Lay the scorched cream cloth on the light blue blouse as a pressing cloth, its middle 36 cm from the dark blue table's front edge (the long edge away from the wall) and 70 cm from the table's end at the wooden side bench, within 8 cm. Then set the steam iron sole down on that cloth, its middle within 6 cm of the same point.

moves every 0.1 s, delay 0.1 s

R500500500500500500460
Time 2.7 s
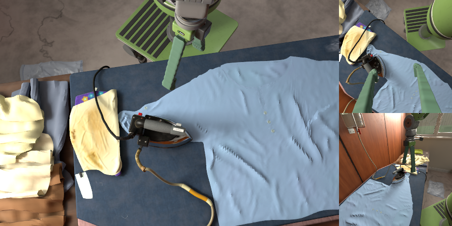C574 R512668336500600500558500582140e522529414

R495501499500498500460
R486504497500496500460
R473508495500493500500
R461511494500490500500
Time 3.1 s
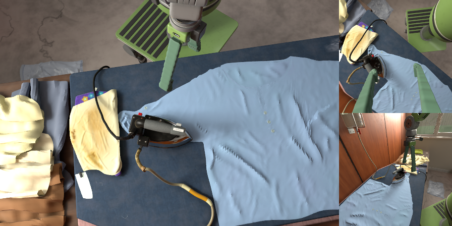C574 R506670335500600500553500585137e519530412

R453512492500488500460
R450513491499486501460
R448514491499486501460
R448514491499486501460
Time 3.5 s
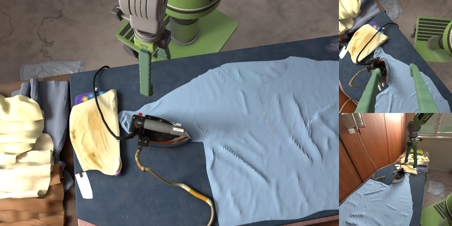C574 R485676332501600500535499594103e508536405

R447515491500485502460
R447515491500485502460
R448514490499486501463
R448514491499486501500
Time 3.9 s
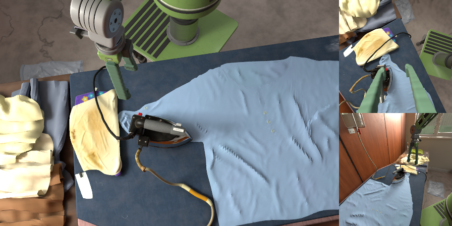C574 R462682328502600501513499599069e496545399

R448516491499486502500
R449518490499485502500
R451522491499485501500
R453528492499485501500
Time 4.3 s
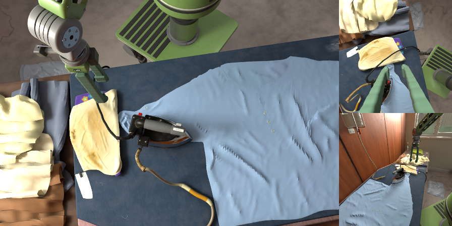C574 R439690324501600501490499600050e483558393

R458534492499484502500
R463539492499484502500
R468541494499485501500
R474541495499486501500
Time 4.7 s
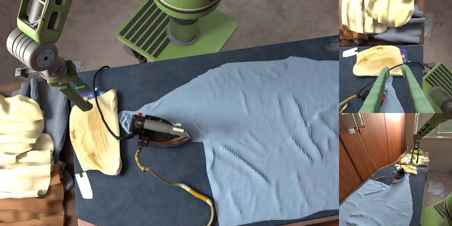C574 R422706321501600501467499594050e471576388

R482535496498489502500
R489526497498493502500
R494514498499496501500
R498506499
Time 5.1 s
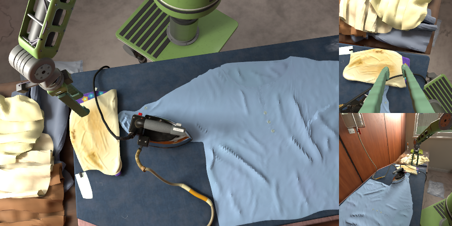C574 R416718320501600501456500590050e467587386

hold
hold
R500501499
R500508499500503500500
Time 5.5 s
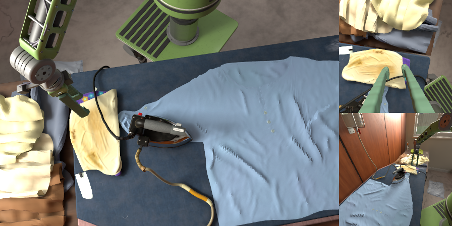C574 R416718320500600500455500590050e467587386

R501516498500505500500
R501524497500507500500
R500528497500508501500
R500525498499507501500
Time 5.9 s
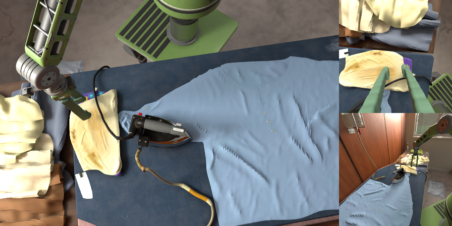C574 R417728319500600501465499593050e466594383

R500517498499504500500
R500513500
R500512500
hold
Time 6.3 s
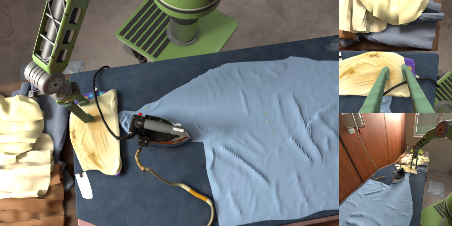C574 R417733319500600500468500595050e466598383

hold
R500506500500500500490
R500506500500500500490
R500506500500500500490
hold
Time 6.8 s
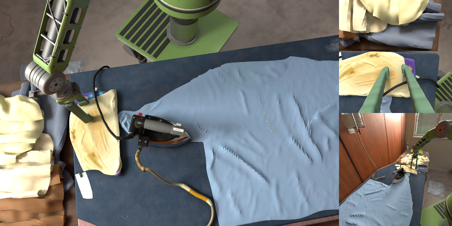C574 R416733319500600500468500595049e466598383

R500506500500500500490
R501506500500500500490
R501506500500500500490
R501506500500500500490
R501506500500500500490
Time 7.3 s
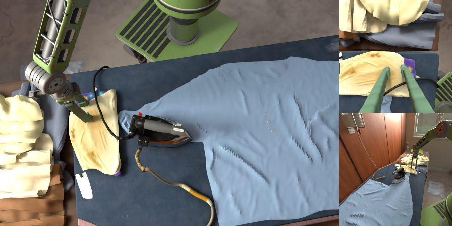C574 R416733319500600500468500595041e466598383

hold
R501506501500500499490
R501506501500500499490
R501506501500500500490
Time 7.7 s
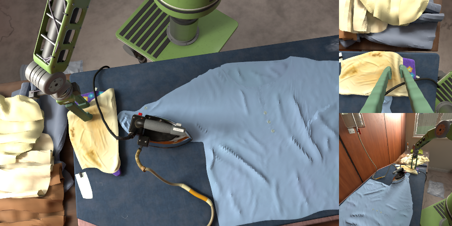C574 R416733319500600500468500595024e466598383

R501506500500500500490
R501506500500500500490
R501506501500500500493
R501506501500500500495
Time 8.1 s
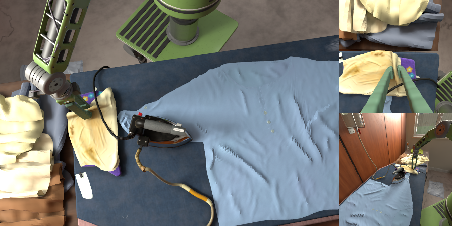C574 R416733319500600500468500595007e466598383

hold
hold
hold
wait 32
R495499502
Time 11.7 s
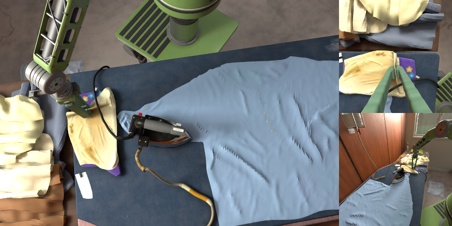C574 R416733319499600499468500595002e466598383

R487492503
R479483503
R476477504
R476474503
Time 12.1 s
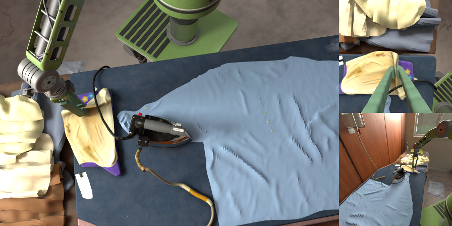C574 R410729320500600500468500595002e463597385

R478473504
R482467505
R486461506
R491454507
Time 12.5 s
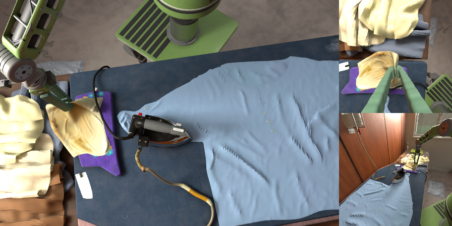C574 R401715322500600499468501595002e460593389

R495450508
R499447508
R503447508501500499500
R506447507
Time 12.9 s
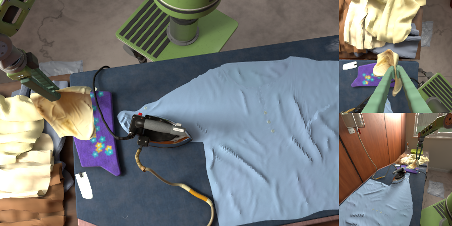C574 R399693325499600499468501595002e463578394

R508448507
R509448507
R509449507
R508452507
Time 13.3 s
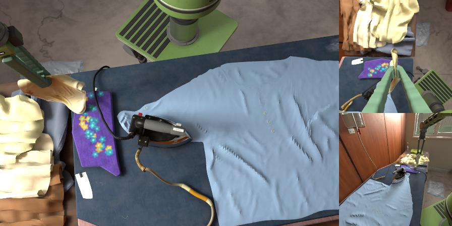C574 R403670328499600499468501595002e468565399

R507457506
R505467505
R503478503
R502490501
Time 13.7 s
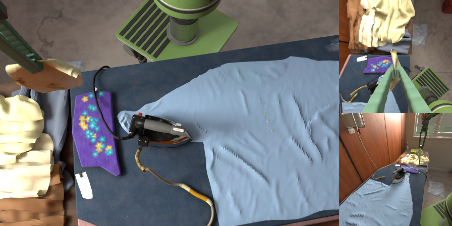C574 R405653331500600499468501595002e471558402

hold
hold
hold
hold
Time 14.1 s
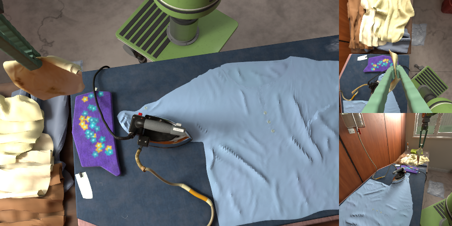C574 R406651331500600500468500595002e471559402

hold
hold
hold
hold
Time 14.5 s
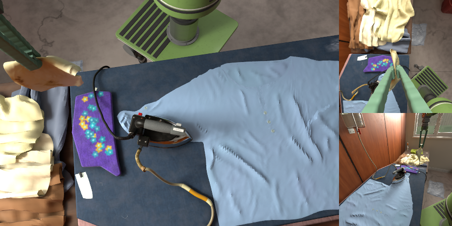C574 R406651331500600500468500595002e471559402

hold
hold
hold
hold
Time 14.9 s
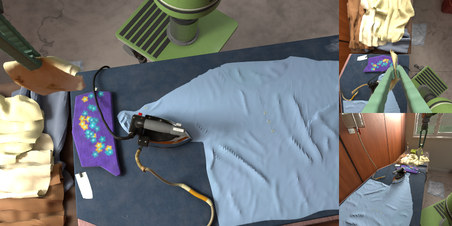C574 R406651331500600500468500595002e471559402

R509500501500498500500
R520500502500497500500
R534499502500495500500
R543499503500494500500
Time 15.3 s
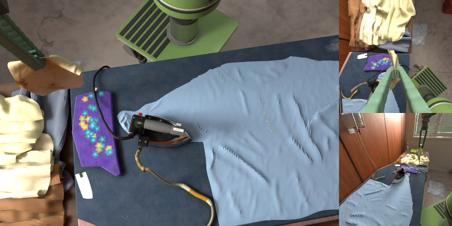C574 R412651331500600500465500594002e476552404

R550499503500493500500
R553499504500492500500
R554500504501491499500
R554500504501492499500
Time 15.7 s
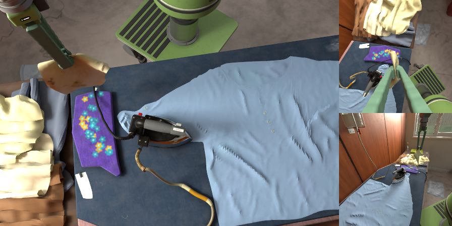C574 R434651333499600499454500589002e490540409

R554500503501492499500
R554499503500492499500
R554500502500492499500
R554501501501492498500
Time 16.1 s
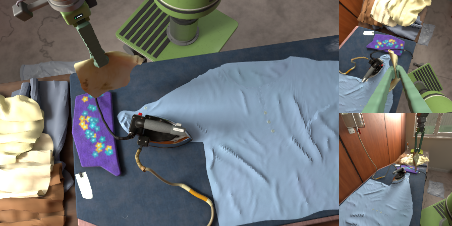C574 R458651334499600499444500583002e502532414

R554501500501491498500
R554501498500491499500
R554501497500492499500
R554502497501492498500
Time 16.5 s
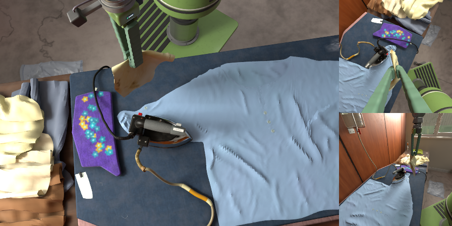C574 R482652333499600500433499574002e513528416

R553503496500492498500
R554503495500493499500
R554502494500494499500
R554503492500494499500
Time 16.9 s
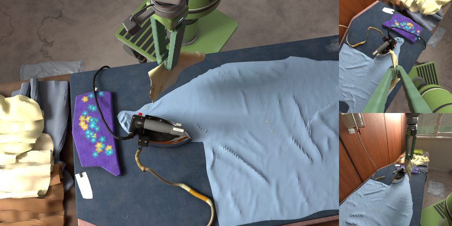C574 R506653331499600500425499566002e521527416

R553504492500493498500
R553504491500493498500
R553504490500494498500
R553505489500494499500
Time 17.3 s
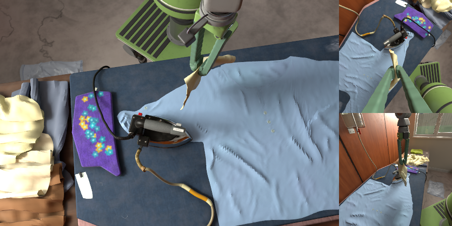C574 R529654327499600500419499559002e530529413

R552505488500494499500
R553505487500493499500
R552504486499493498500
R552505487499494498500
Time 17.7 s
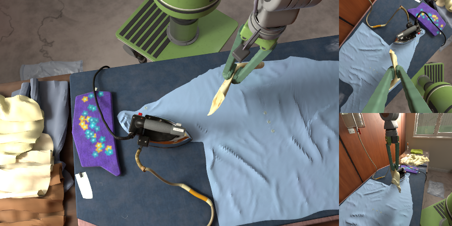C574 R552657322498600501413498550002e539533407

R552505488500494499500
R553505487500493499500
R553505487499493498500
R552504487499494498500
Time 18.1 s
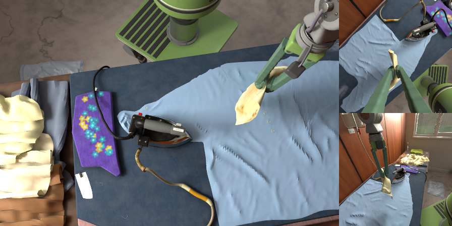C574 R576659316499600501409499541002e550541400

R552504487499494499500
R553506486499493499500
R553506487500493499500
R552505488500494499500
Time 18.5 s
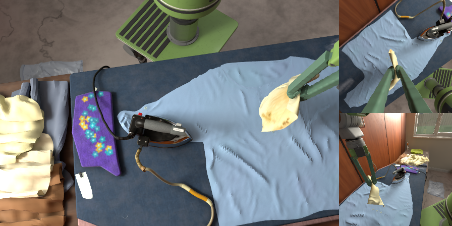C574 R599661310499600500405499532002e562552392

R550506487499494499500
R546507488499494498500
R533511490499495498500
R518516493499495499500
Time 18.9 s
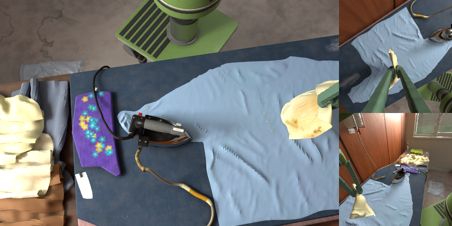C574 R619664305499600501403499523002e573566386

R496522497
R479525500
R469526502
R466526502
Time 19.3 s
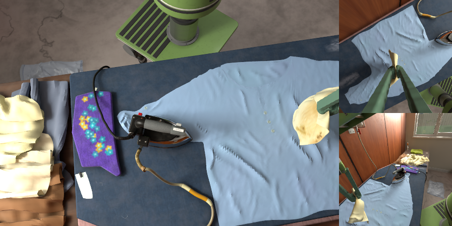C574 R616674304499600500402499520002e570565385

R465527503
R465527503
R465527503
R466527503
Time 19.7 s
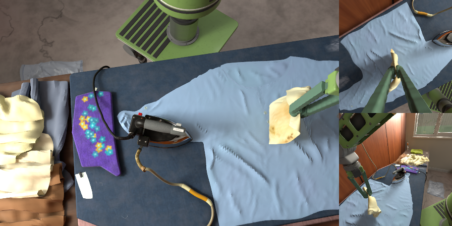C574 R601686305500600500402500520002e563562385

R465527503
R465527503
R466527503
R466527503
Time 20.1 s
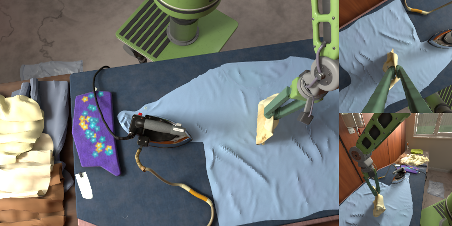C574 R585698307500600500402500520002e557562382

R465527504
R465527504
R466528503
R466528503
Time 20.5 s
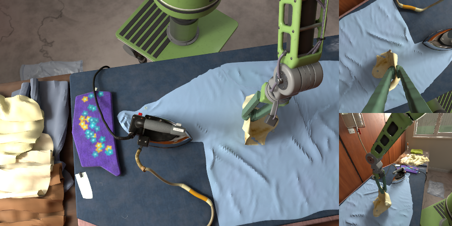C574 R570710308500600500402500520002e550565378

R466527503
R467526503
R475525502
R485523501
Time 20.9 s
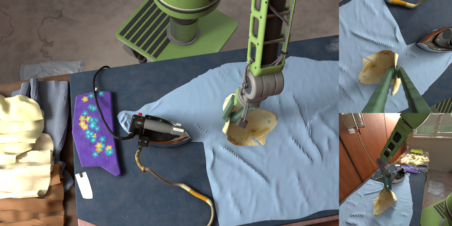C574 R556722310500600500402500520002e544569374

R494521501
R501520500
R505519499
R507518499500500500500
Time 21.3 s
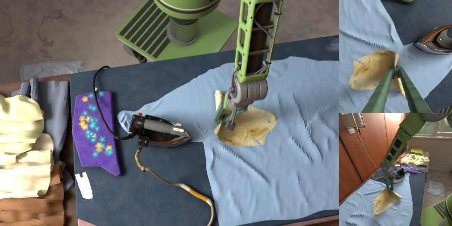C574 R554731310500600500402500520002e544576370

R507517500
R505515500
R503509500
hold
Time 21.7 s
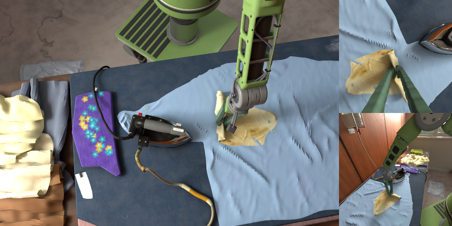C574 R556738309500600500402500520002e545580369

hold
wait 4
R500502500500500500540
R500502500500500500540
R501502500500500500540
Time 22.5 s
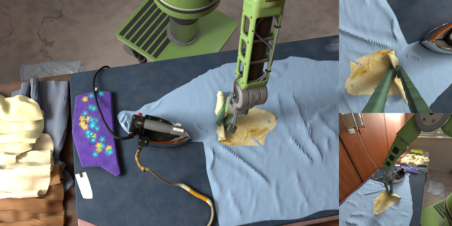C574 R556738309500600500402500520002e546580369

R501502500500500500540
R500502500500500500540
R500502501500500500540
R500502501500500499540
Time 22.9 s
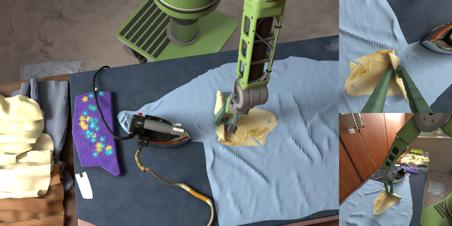C574 R557738309500600500402500520023e546580369

R500502500500500500540
R499502500500500500540
R500502501500500500539
hold
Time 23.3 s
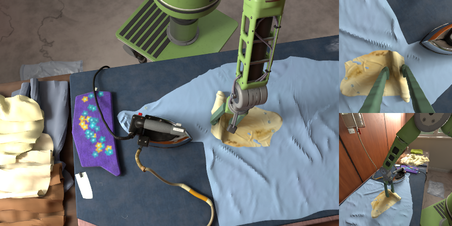C574 R557738309500600500402500520060e546580369

hold
hold
hold
hold
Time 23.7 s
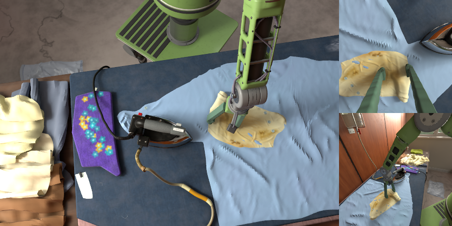C574 R557738310500600500402500520080e546580369

hold
R500492500
R499482500
R498471499500503500500
R496465499500506500500
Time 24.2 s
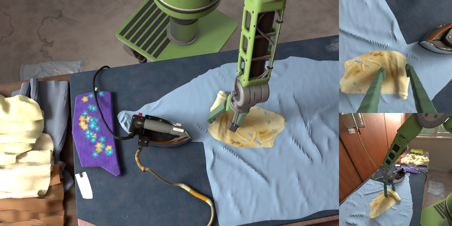C574 R556731309500600500402500521080e545575371

R493463499500511500500
R490464498501516500500
R489465498501518500500
R489465497501518500500
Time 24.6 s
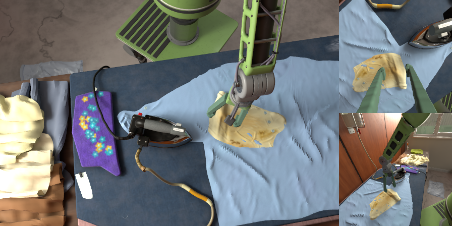C574 R552715309500600499409500542080e542564377

R488465498501517500500
R487466497501517500500
R485470497501518500500
R484473497500518501500
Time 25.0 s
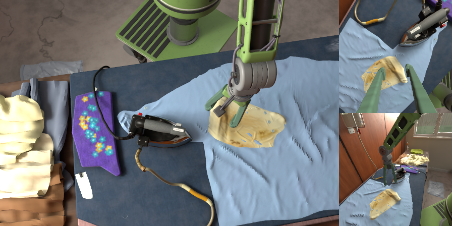C574 R546700308501600500424501565080e537556382

R481476496500517501500
R479479496501517500500
R476484495501518500500
R473488496501518500500
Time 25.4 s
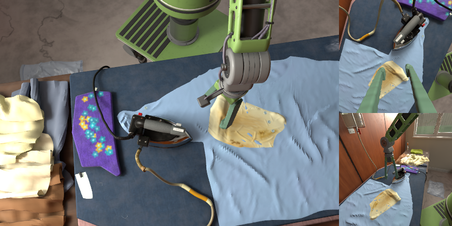C574 R537691306500600500444500583080e532552384

R472490495500517500500
R469493494500517501500
R466497494500517501500
R465500493500518500500
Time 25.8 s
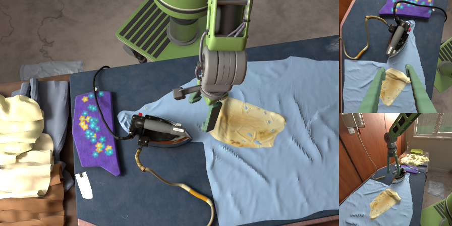C574 R524688304500600500468500595080e526552384

R464501493500518500500
R464502493500517501500
R464502493500517501500
R463502494500518501500
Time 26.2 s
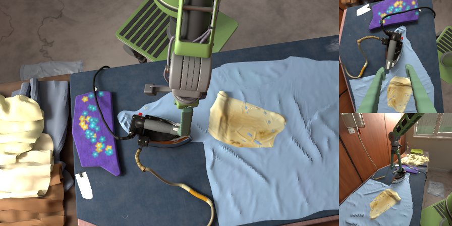C574 R508689301501600500494500600080e518555382

R463502493500517501500
R466502493500516501500
R472502495500514500500
R480501496499510500500
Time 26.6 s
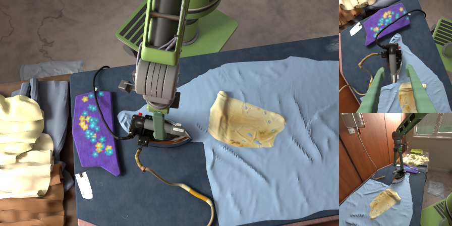C574 R493689298501600500519499598080e510560380

R489500498499505501500
hold
hold
hold
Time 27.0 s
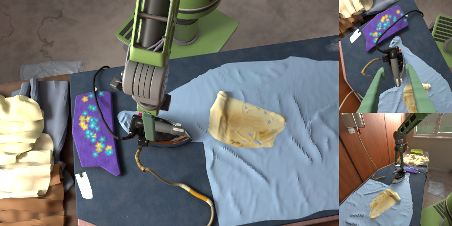C574 R490689298500600500523500597080e509560380

R500506500500500500482
R500514500500499500500
R500523499
R500527499500499500500
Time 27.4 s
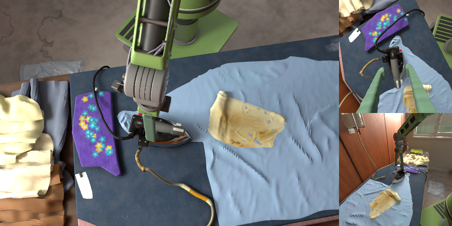C574 R490695297500600500522500597080e508563378

R500529499500498500500
R499528498
R500522499
R500515499
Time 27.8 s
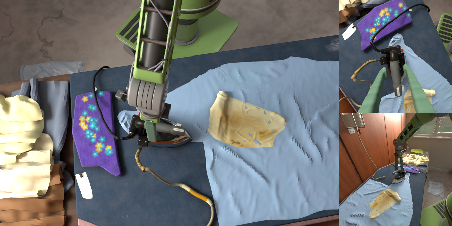C574 R490707297500600500521499598062e508570374

R500507500
hold
R500500500500499500500
hold
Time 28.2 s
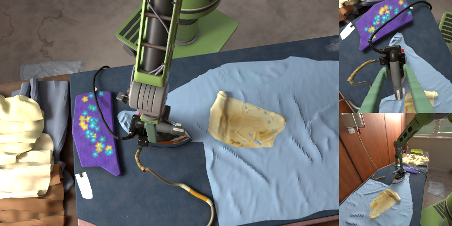C574 R490709297500600500520500598062e507571374

hold
R500500500500500500460
R500500500500500500460
R500500500500500500460
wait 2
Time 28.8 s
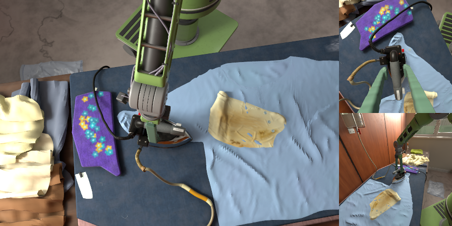C574 R490709297500600500520500598059e507571374

R500500500500500500460
R500500500500500500460
R500500500500500500460
R500500500500500500466
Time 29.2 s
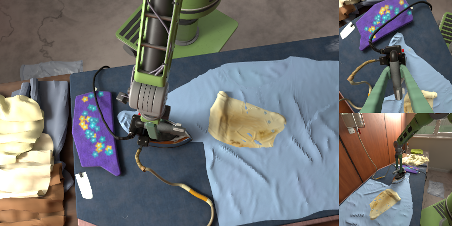C574 R490709297500600500520500598031e507571374

hold
hold
hold
hold
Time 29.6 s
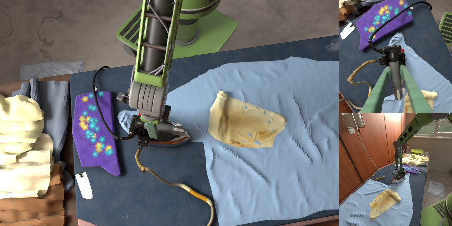C574 R490709297500600500520500598030e507571374

hold
R500492500
R501483500
R504471500
R507462499
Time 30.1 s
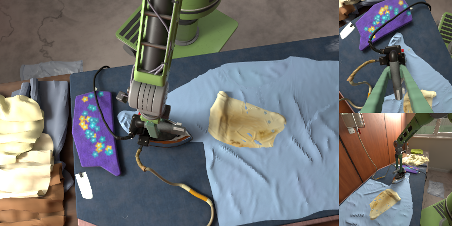C574 R491705297501600501520499598030e508568375

R508459500499500501500
R507468501
R504481501
hold
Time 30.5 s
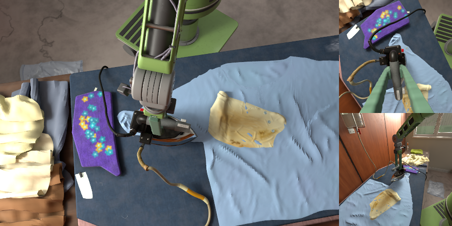C574 R494695298500600500521500598030e510562379

R500493499
hold
hold
hold
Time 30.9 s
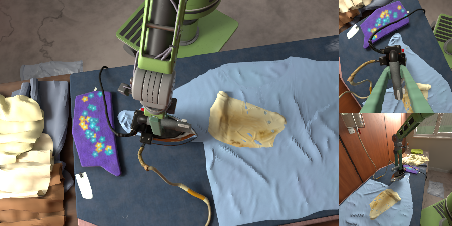C574 R494695297500600500521500598030e510562378

hold
R500491501
hold
hold
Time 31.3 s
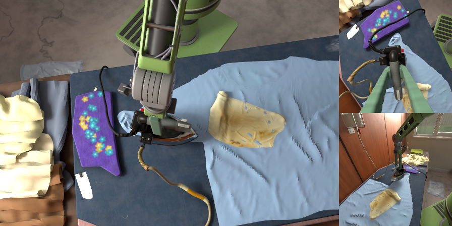C574 R494694297500600500521500598030e510562379

hold
hold
hold
hold
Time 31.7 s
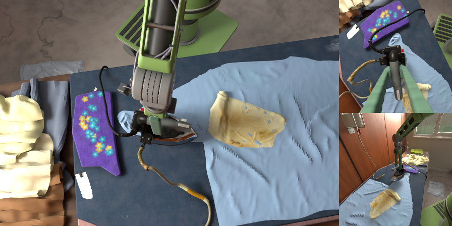C574 R494694297500600500521500598030e510562379

R509492502499499501500
R520492504
R534491506500499501500
R544491507
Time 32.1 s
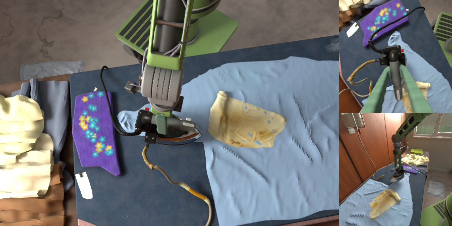C574 R502694299499600500521501598030e515559380

R551492507500499501500
R554491508499499501500
R554491509
R554491508500498501500
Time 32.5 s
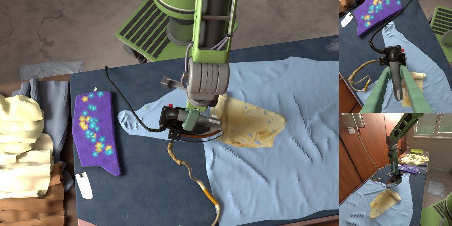C574 R525694302498600499521502598030e527555382

R554491508
R555490508499498501500
R554490508499498501500
R554491508
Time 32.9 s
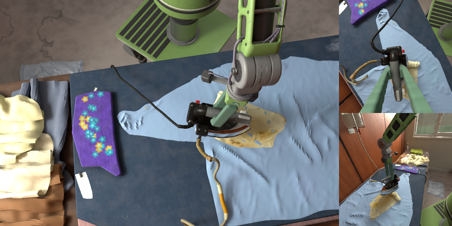C574 R548693305496600498521503598030e540553384

R554492508500499501500
R553493507
R546497508
R536503506500498500500
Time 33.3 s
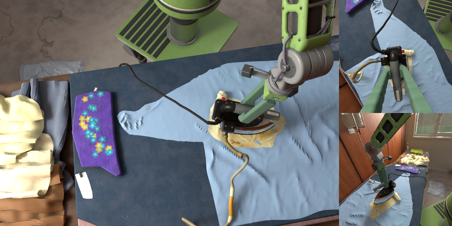C574 R571694308495600498521503598030e552555385

R520513504
R507519502
R500518501
R499512501
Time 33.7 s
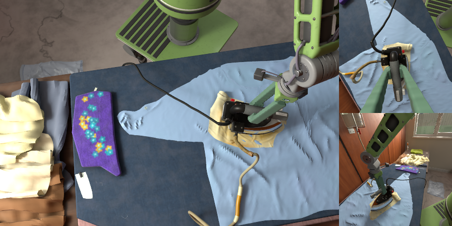C574 R576704309495600498520503598030e556561382

R500506500
R500502501500500501500
R500498501
hold
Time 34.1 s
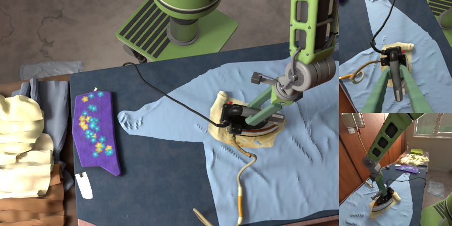C574 R577707309493600497520504598030e557563381

hold
hold
hold
hold
R500496500501499499540
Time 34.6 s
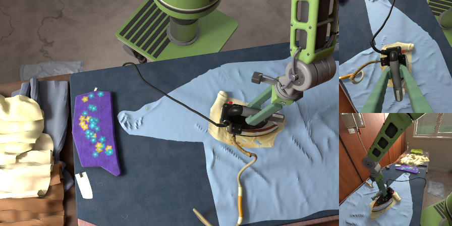C574 R577707309493600497520504598030e557563381

R500501500501500499540
R499501500501500499540
R499499501501500499540
R499500502501500499540
R500499502
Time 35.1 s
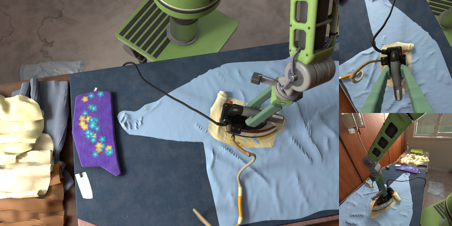C574 R576707309494600497520504598047e557563381

R501493501
R501484501
R501473501
R501465502
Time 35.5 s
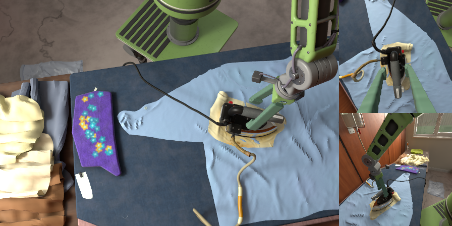C574 R577702309495600498520503598075e556559384

R501459505
R500455507
R500457507
R500464507
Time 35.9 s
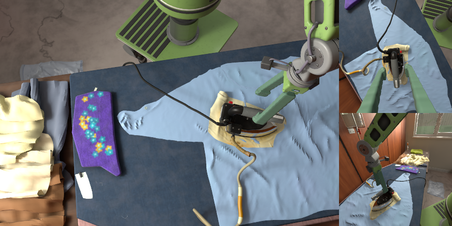C574 R577684311495600497520504598075e553549392

R500474505
R500482504
R500491502
hold
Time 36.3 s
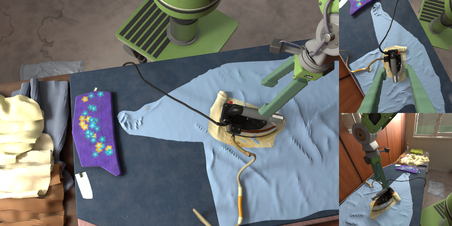C574 R577673314495600497520504598075e552545396

hold
hold
hold
hold
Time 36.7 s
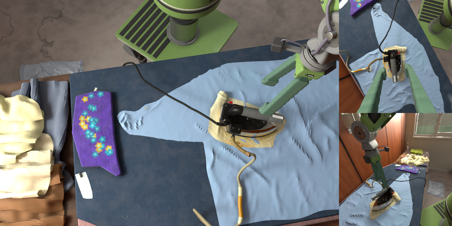C574 R577673314495600498520503598075e552545395

R500501499
hold
hold
hold
hold
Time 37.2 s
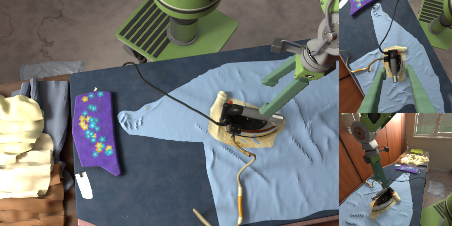C574 R577673313495600498520503598075e553545395

hold
hold
hold
hold
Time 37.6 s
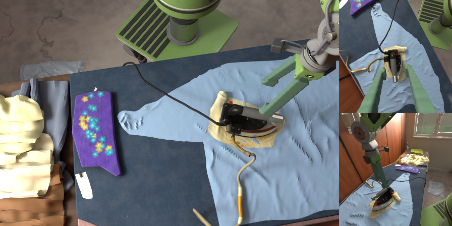C574 R577673313495600498520503598075e552545395

hold
hold
hold
hold
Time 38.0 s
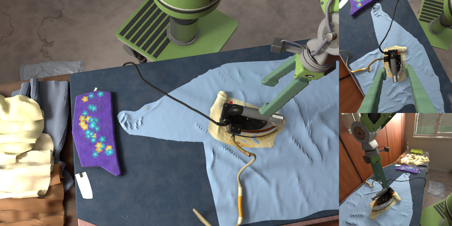C574 R577673313495600498520503598075e552545395

done
